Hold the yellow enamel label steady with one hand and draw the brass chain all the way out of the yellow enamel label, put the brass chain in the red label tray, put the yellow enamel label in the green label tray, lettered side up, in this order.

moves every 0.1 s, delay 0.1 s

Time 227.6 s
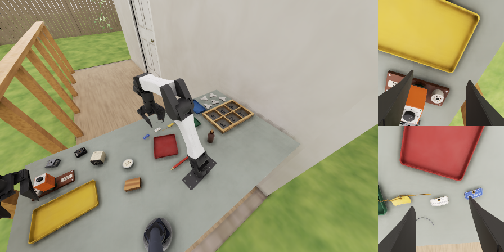C547 R455636379502600497429499429075 L351638274502600498429500429075

hold
R501503502500504500500
R503507505500510499493
R506510510500520499500
R509512515500529498494
R511515519500536498500
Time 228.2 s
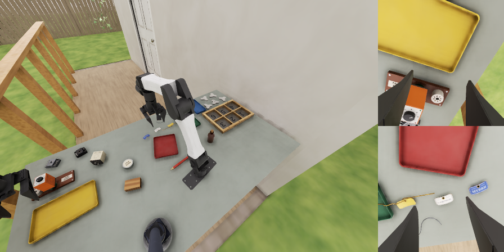C547 R457638383501600498415500448062 L351638274502600498429500429075

R512516520500539498494
R512516521500540499500
R513516522500540499495
R514516523500539499500
R515515523500538499494
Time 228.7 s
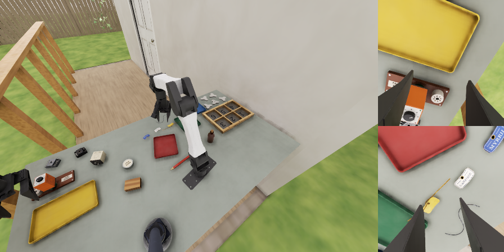C547 R462644393501600499401501511051 L351638274502600498429500429075

R516515524500538499500
R518515525500538499500
R518517523499534499500
R515521517499527499500
R510522510499517499500
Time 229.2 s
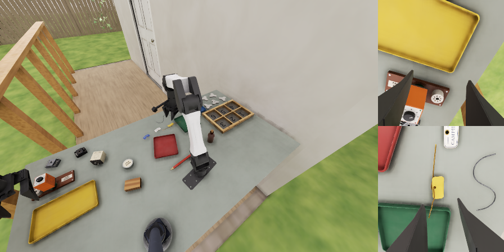C547 R469649404500600500422500563045 L351638274502600498429500429075

R506520504499509499497
R503515501
hold
hold
hold
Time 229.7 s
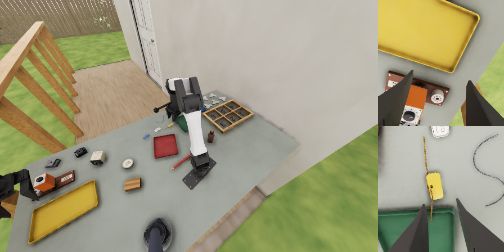C547 R470654405500600500427500568042 L351638274502600498429500429075

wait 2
R502506499500501500500
R502508498500502500500
R503513496500504500500
R503516497501505501500
R503520497500505501500
R502519498499503500500
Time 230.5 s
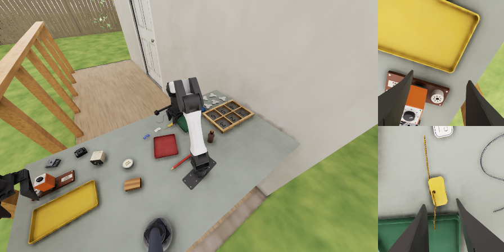C547 R471660404500600499430501571042 L351638274502600498429500429075

R501514499
R501512499
hold
R502509497498501500496
hold
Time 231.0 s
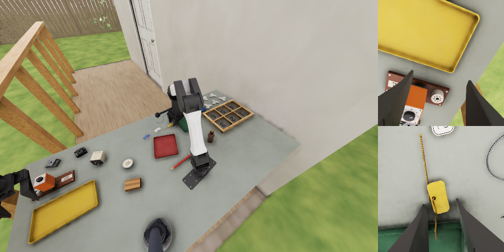C547 R471663404500600500431500572039 L351638274502600498429500429075

R501509498499501499496
hold
R502509499499501499496
hold
R500509500500501500496
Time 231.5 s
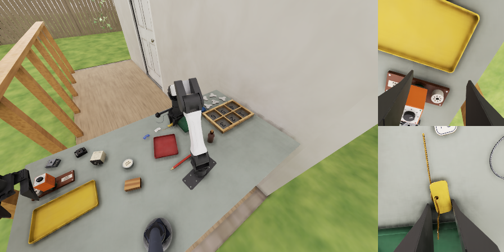C547 R472663403500600499431501572030 L351638274502600498429500429075

hold
R500509500500500500496
hold
R499509501500501500496
hold
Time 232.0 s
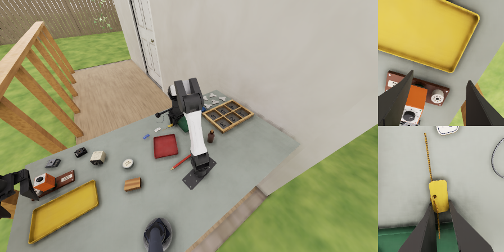C547 R472663403500600498431501572021 L351638274502600498429500429075

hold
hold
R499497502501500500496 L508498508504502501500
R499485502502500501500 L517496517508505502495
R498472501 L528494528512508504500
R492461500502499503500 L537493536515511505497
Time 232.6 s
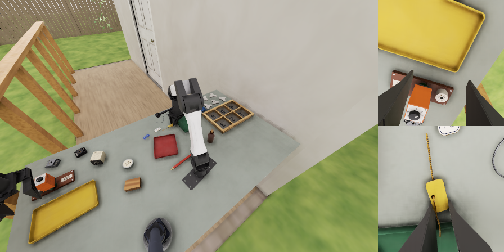C547 R472661402501600497431502572021 L355637278501600504426504432070

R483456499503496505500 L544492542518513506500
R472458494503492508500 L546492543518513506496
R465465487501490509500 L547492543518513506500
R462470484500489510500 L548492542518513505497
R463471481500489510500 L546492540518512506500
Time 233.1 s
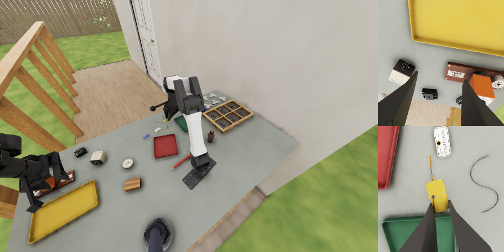C547 R462646398492600497425496565021 L375635299495594533413512453061

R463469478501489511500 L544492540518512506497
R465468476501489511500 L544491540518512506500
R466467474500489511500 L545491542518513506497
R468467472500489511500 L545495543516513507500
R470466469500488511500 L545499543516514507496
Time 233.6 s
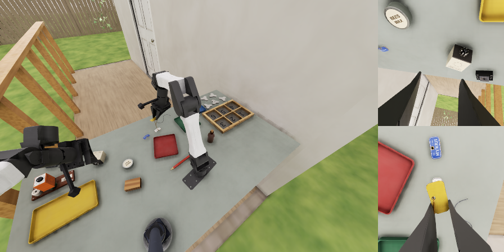C547 R445634387477597493416484552021 L396631319496580560404513477055

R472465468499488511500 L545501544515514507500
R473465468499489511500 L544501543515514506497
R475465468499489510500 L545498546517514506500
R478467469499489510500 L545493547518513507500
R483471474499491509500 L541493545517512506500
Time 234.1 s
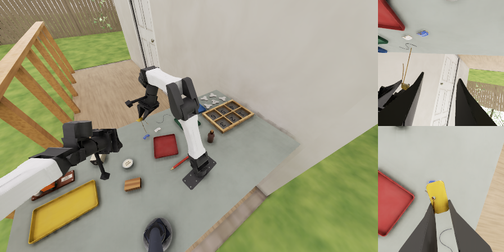C547 R433621373465592484411472537021 L418629341506560580400507502048

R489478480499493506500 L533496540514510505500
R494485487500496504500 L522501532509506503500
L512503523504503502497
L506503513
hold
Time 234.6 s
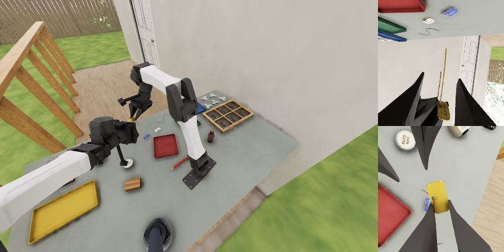C547 R429615367461590480411468531021 L429629355512547587401500514045

hold
hold
hold
hold
hold
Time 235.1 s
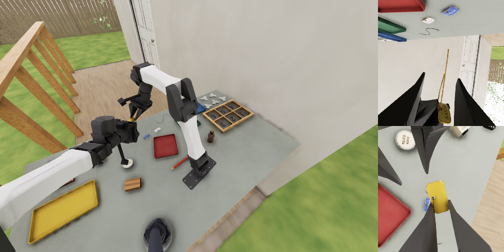C547 R429615367461590480411468531021 L429629355512547587401500514045

hold
hold
L501501504501500501493
L498502507
L494504511501499500479
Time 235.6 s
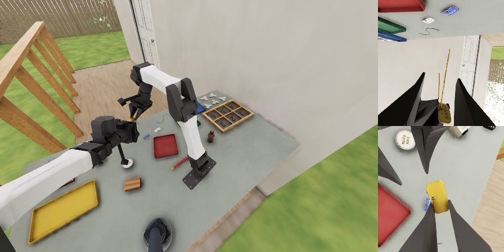C547 R429615367461590480411468531021 L429629356512547587401500513038

L494507517501499500500
L494510522501499500495
L495511524501499500500
L498510522
L500508517
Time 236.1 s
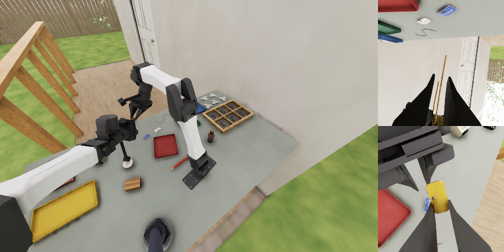C547 R429615367461590480411468531021 L427633363510547587401500512019

L500506513
L499504508
hold
hold
hold
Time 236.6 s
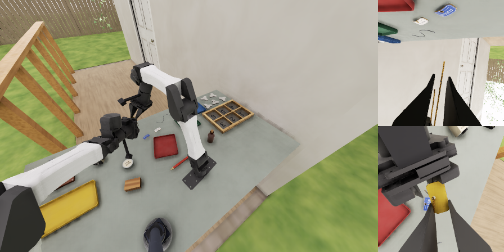C547 R429615367461590481411467531021 L427635366510547588401500512019

hold
hold
hold
hold
hold
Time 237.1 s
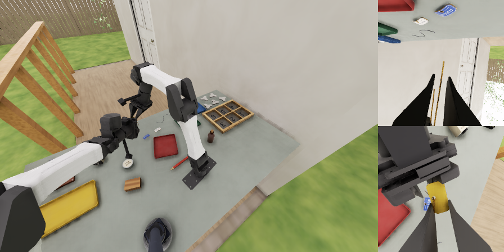C547 R429615367461590481411467531021 L427635366510547588401500512019

hold
hold
hold
hold
hold
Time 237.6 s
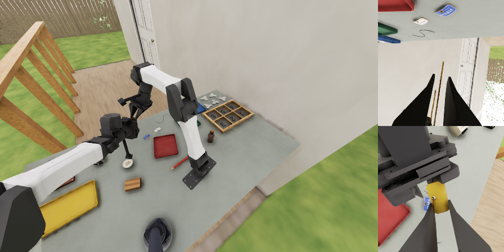C547 R429615367460590481411467531021 L427635366510547588401500512019

hold
hold
hold
hold
hold
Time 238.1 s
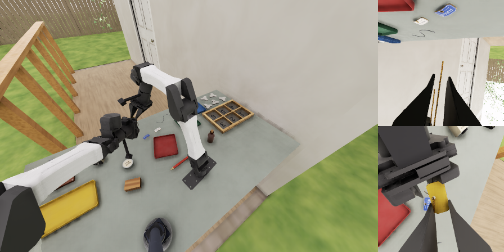C547 R429615367460590481411467531021 L427635366510547588401500512019

hold
hold
hold
hold
hold
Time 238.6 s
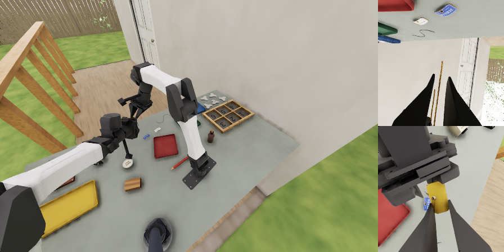C547 R429615367460590481411467531021 L427635366510547588401500512019

hold
hold
hold
hold
hold
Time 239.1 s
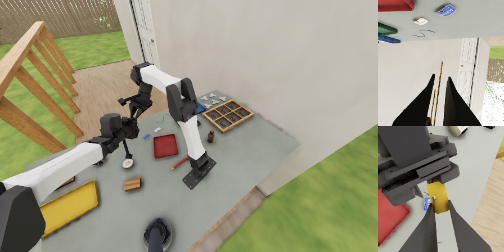C547 R429615367460590481411467531021 L427635366510547588401500512019

L499502505500500500482
hold
L500502504
hold
hold
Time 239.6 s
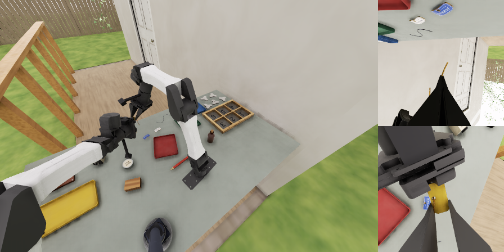C547 R429616368461590482411467530021 L427634366509547588401500511000

L506500500501501500500
L512498496502501499500
L518498492
L523499488
L526498488499502500500
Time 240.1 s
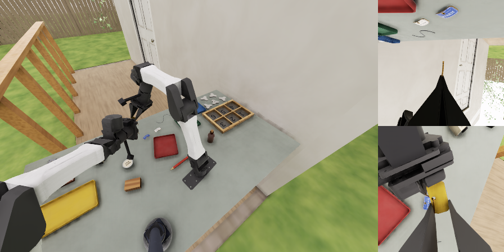C547 R429616368461590482411467530021 L431635364510546588401500511000

L526499490497503500500
L529500493494505501500
L531499497492507502500
L533500500492508502500
L533504499491508502500
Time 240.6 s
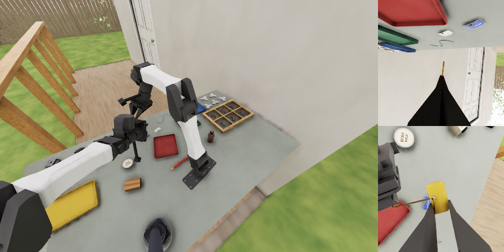C547 R429616367461590482411467530021 L445635362517554582402499520000

L533508497489508503500
L534508497488508503500
L534507496489508503500
L532505496490508502500
L527504497492507502500
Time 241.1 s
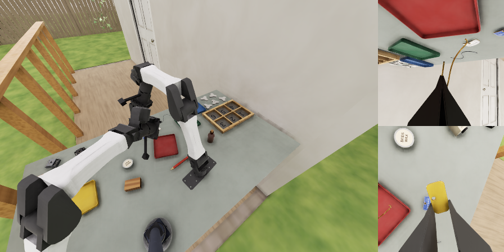C547 R429616367461590482411467530021 L460635360523567570405500532000

L520503498494505501500
L511503498497503501500
hold
hold
L503506499
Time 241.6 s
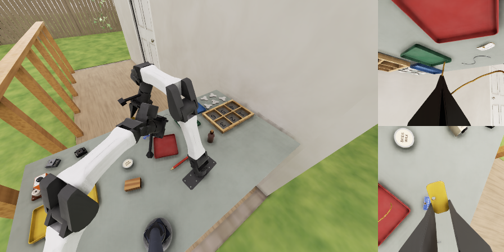C547 R429616367461590482411467530021 L464635360525570567406500535000

hold
hold
hold
hold
hold
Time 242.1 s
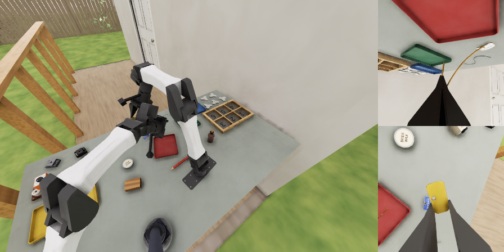C547 R429616367461590482411467530021 L464635360525570567406500535000

hold
hold
hold
hold
hold
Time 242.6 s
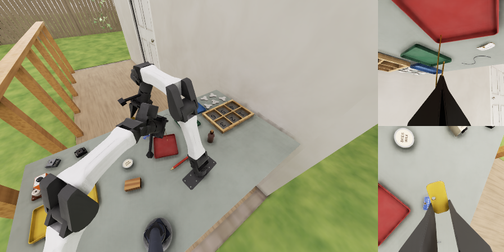C547 R429616367461590482411467530021 L464635360525570567406500535000

hold
hold
hold
hold
hold
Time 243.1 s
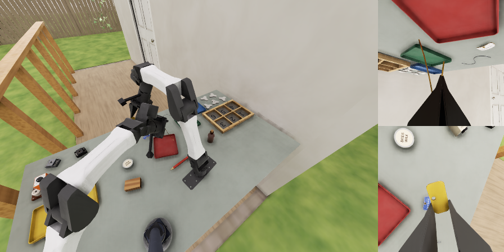C547 R429616367461590482411467530021 L464635360525570567406500535000

hold
hold
hold
hold
hold
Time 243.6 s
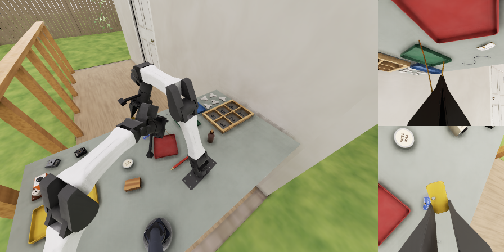C547 R429616367461590482411467530021 L464635360525570567406500535000

hold
hold
hold
hold
hold
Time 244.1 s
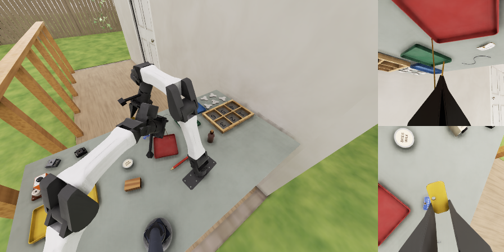C547 R429616367461590482411467530021 L464635360525570567406500535000

hold
hold
hold
hold
hold
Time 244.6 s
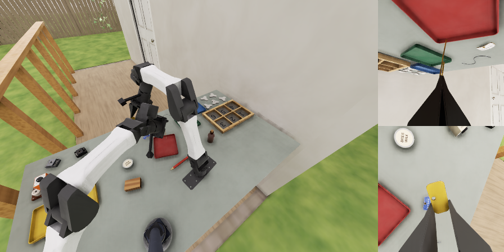C547 R429616367461590482411467530021 L464635360525570567406500535000

hold
hold
L502513498498501501500
L502520497497501501500
L501529497496501501500
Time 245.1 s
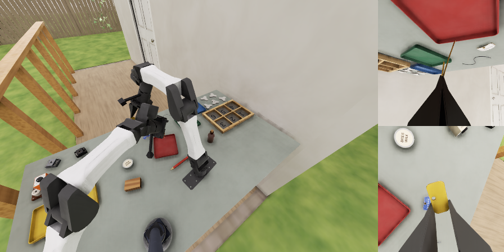C547 R429616367461590482411467530021 L464637360525571566406500535000

L499535497495501502500
L499539497495501502500
L499542497495500502500
L498542496494500502500
L496540496494500502500
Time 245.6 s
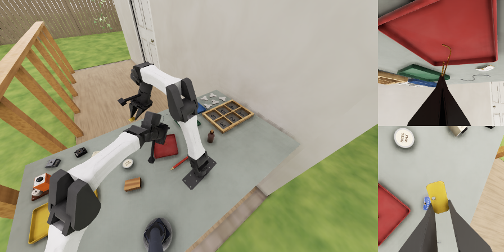C547 R429616367461590482411467530021 L463651359523575562406500535000

L497532497495500502500
L496525499
L497517500498500501500
hold
hold
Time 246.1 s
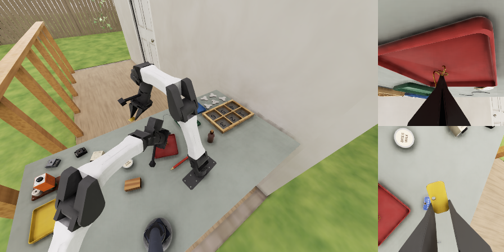C547 R429615367461590482411467530021 L463658358522578559406500535000

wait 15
R500496499500501503500 L498509500499500501530
R500498504501504506500 L498507500
R499498508503507510500 L496498497
R500497512504509513500 L495486494499500500500
R501495514506509514500 L494471489500500500500
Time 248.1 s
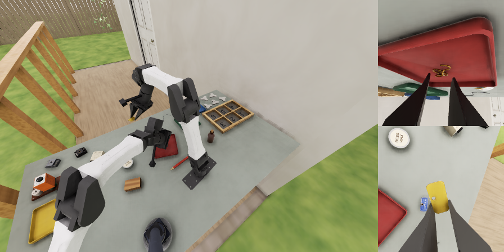C547 R428616370453587486415459535021 L462658358522578558406500535030

R503495513506509515500 L492456486502499499500
R504496511506509515500 L488448486505496495500
R506496509506509515500 L484447487508493491500
R508496508506508515500 L478452487510489487500
R510495506507507515500 L473459486512486485500
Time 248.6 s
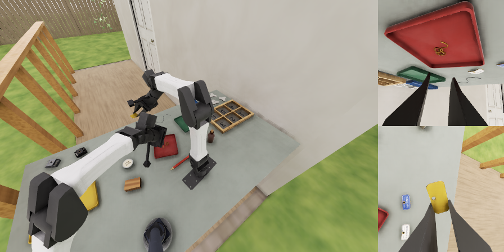C547 R430616376433574504433438541021 L457640351523574564405505530030

R512496504507507514500 L471463486512484484500
R512496502507506514500 L471465488512484483500
R513497500506506514500 L472463499513483483500
R515497498507505514500 L472462509513483484503
R516497496507505514500 L474460520513483484500
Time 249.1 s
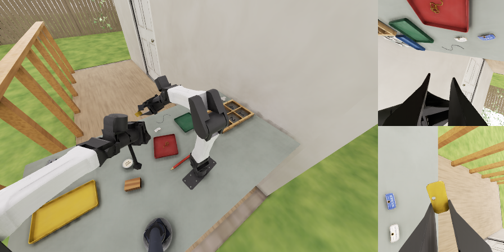C547 R435615378420556520454420539021 L444624348521552583404528507030

R516497494507505513500 L477462525513484484500
R513498494505503511500 L482471527510487487500
R510498494504502508500 L487479529508491491500
L493489527505495495500
L497499521
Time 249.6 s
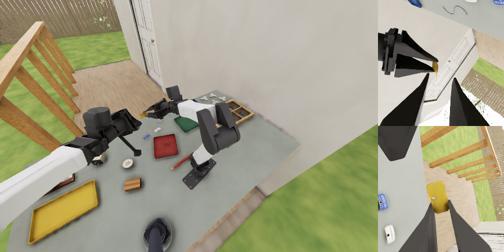C547 R441614376413540529470410533021 L436611360512535593412546494033

L499504513
hold
hold
hold
L498501506
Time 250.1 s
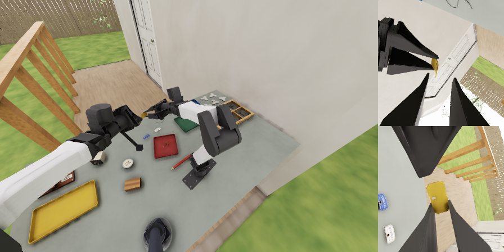C547 R441614376413540530470410533021 L436612363512535593412547493033

L499503509500499499492
L501503515499500499500
L503503520499500499491
L502504521499500499500
L501507519
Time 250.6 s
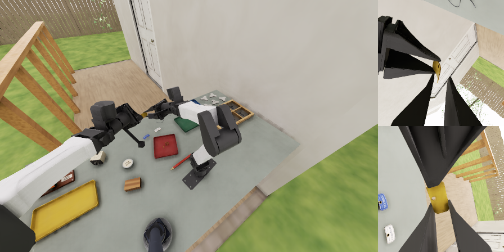C547 R441614376413540530470410533021 L437612369512535593412548494020

L501508514
L501507509
L499506505
hold
hold
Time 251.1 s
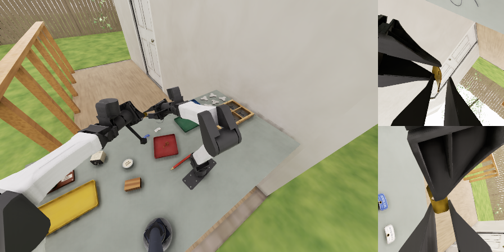C547 R441614376413540530470410533021 L438613373512535593412548493020

L500504502499500499480
hold
hold
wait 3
R501499499500500501519
hold
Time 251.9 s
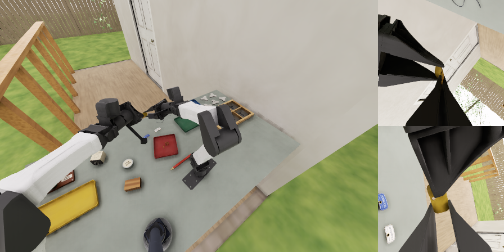C547 R441614376413540530470410533021 L439613373513535593413549494001

hold
hold
R505498497
R512496495
R520493493499500499500 L500510502500501503500
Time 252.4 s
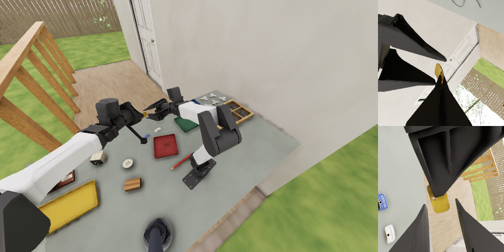C547 R442614376413539530471410533040 L439613373513535593413549494001

R526491494498500497500 L507516500502506508500
R525496497496501494500 L510525500504511517500
R518506504494502490500 L514534500506516526500
R512515505492502488500 L516536501509519531500
R511519505491502486500 L517536501511521533500
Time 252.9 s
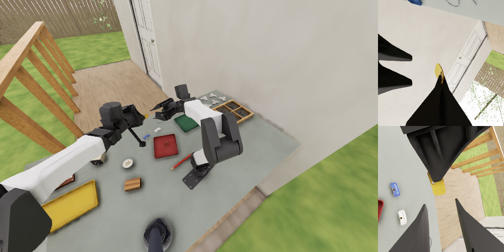C547 R452615375418550528462416540040 L442619373519531593404525511001

R511519503490501486500 L515533500512521534500
R511518501490501486500 L515530499514520534500
R512517499490500486500 L515528498515519534500
R513516497491500486500 L515527497516518533500
R514515496491499486500 L515525496517518533500
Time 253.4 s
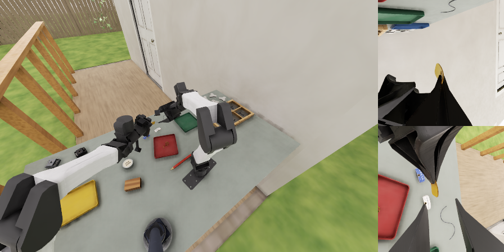C547 R458624374432571518446435553040 L448631373533525591416464540001

R515513494490498486500 L516524494518518533500
R516511493490497486500 L517522492518517533500
R518510492489497486500 L518519490519516532500
R519508491489497487500 L519515488521516532500
R519506490489496487500 L519513486522516532500
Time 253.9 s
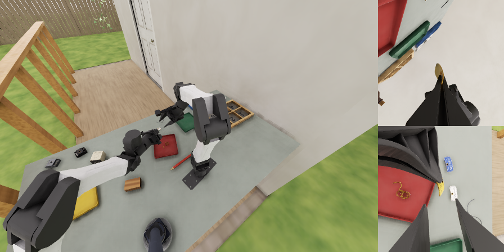C547 R465630370450587502431459560040 L455638370546518587461416538001

R517505489490495488500 L520512483523515531500
R514507489490494489500 L521511480523514530500
R510509490492496491500 L520509480521512527500
R504512493495498494500 L516507484516509520500
R501511496 L510506489511506512500
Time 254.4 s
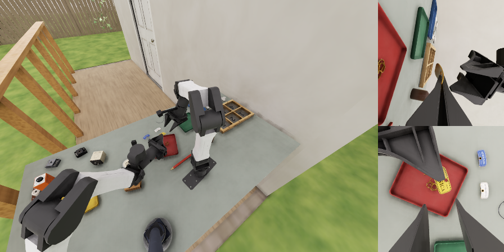C547 R471633365466593484422481560040 L463640362557512581513401505001

R500509496 L505506493505504506500
L503507496
hold
hold
R499503497501499499500
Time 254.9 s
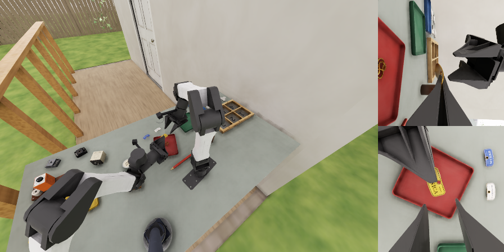C547 R471635364467593483421482559040 L465640361559510580520402498001

R498503495504497499497
R496507492505496499500
R495510491506495499500
R495512492505496499500
R495511495503498499497
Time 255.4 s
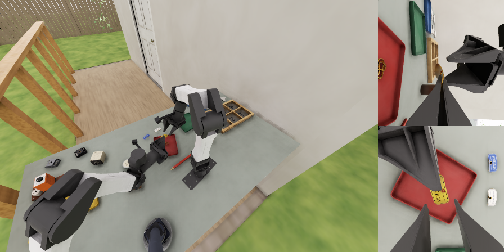C547 R469639361469594487418480553037 L465640361559510580520402498001

R496510497501499499500
R498508498
R499506499
hold
hold
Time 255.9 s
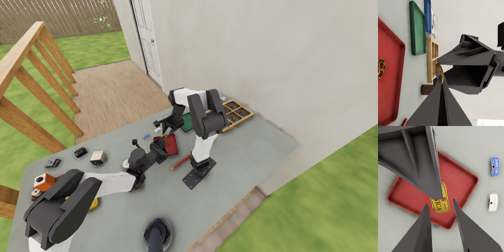C547 R468641360469594488417479552034 L465640361559510580520402498001

R501504499499500499496
hold
R501503499499500499496
hold
R501503499499500499496
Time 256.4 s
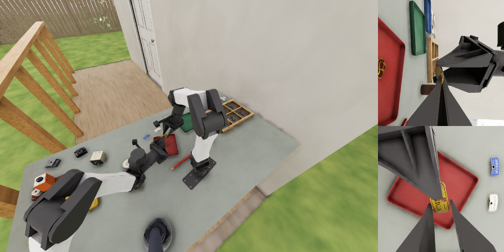C547 R468641360469594488417479552026 L465640361559510580520402498001

hold
R500503498499500499496
hold
R501503499499500499496
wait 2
L502506498500501501529
hold
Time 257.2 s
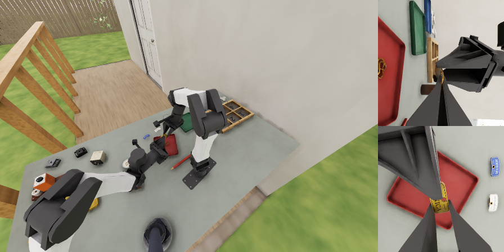C547 R468641360469594488417479552021 L465640360559510580520402498002

hold
hold
L498503496500500500500
L492496492501500500500
R502503504499502498500 L487491484501500500503
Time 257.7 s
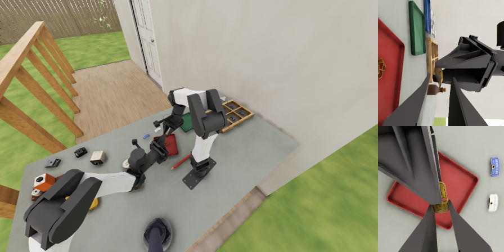C547 R468641360469594488417479552021 L464640360559510580520402497030

R504501514500505497500 L481483476
R507500529501509495500 L479474474503500500512
R512500544502514492500 L480467475503500500500
R518502552501517491500 L483464478502500500511
R523505554501518490500 L484466478
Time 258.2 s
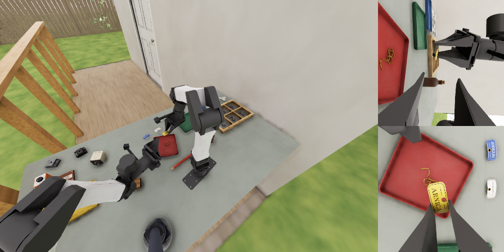C547 R471642372475597493423485562021 L456634349559510580520402498055

R528507552500518490500 L487473481500500500504
R531508550500518490500 L490483485
R534509549500517490500 L493491491
R535511547500517490500 L496496495
R537513544500516491500
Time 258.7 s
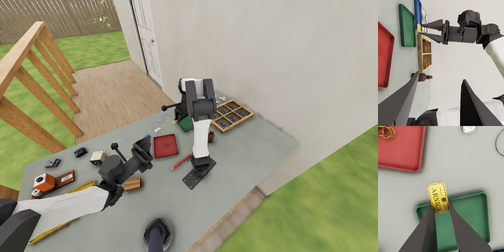C547 R485645396489599499442495582021 L451624343559510580520402497060

R539516539499516491500
R534520530499513493500
R524526519499509495500
R514527510499505497500
R507524504
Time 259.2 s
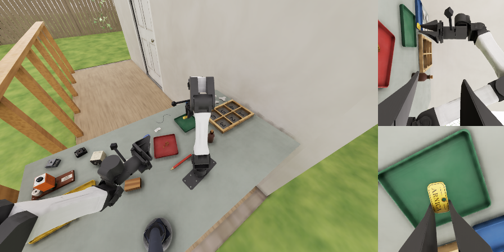C547 R499654411500600500460500591021 L451624343559510580520402498060

R503518499
hold
hold
hold
R501507499
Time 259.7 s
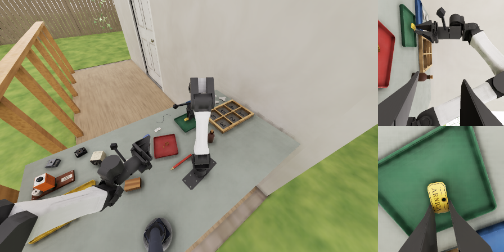C547 R500658411501600500460500592021 L451624343559510580520402498060

R501509499
R502512499
R502513498
R502512498
R502509499
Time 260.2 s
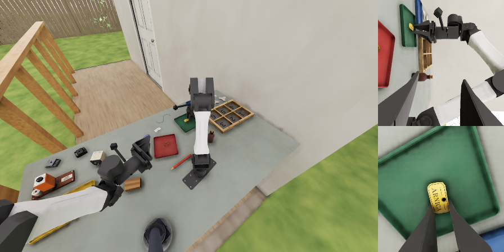C547 R500661411501600500460500592021 L451624343559510580520402498060

R502507499
R502506499499501500510
R502505498499501500509
hold
hold
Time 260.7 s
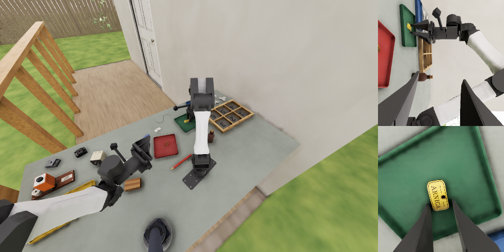C547 R500662411501600500461500592030 L451624343559510580520402498060

R501502500499501499504
R501492501501501499500
R501479503502501500513
R500463504
R500451505503500500511
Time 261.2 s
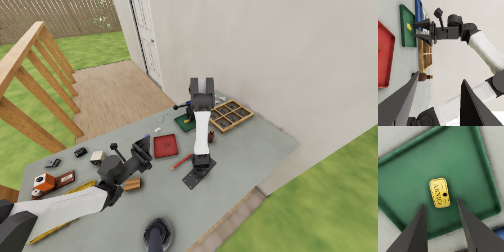C547 R500657411501600499461501592045 L451624343559510580520402498060

R501444504
R501446502503500500504
R501459501501500500500
R501473500
R501485500
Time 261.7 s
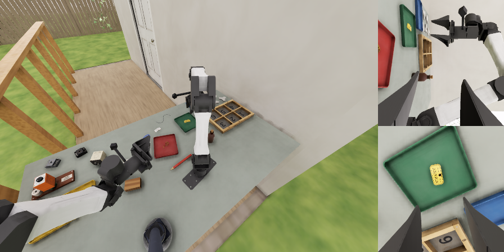C547 R500637412501600501461500592060 L451624343559510580520402498060

hold
hold
hold
hold
hold
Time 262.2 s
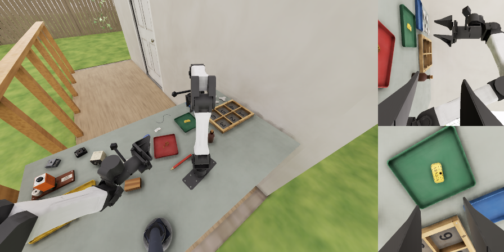C547 R500636412501600501461500592060 L451624343559510580520402498060

hold
hold
hold
hold
hold
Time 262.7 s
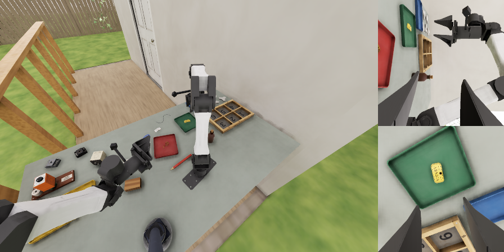C547 R500636412501600501461500592060 L451624343559510580520402498060

done
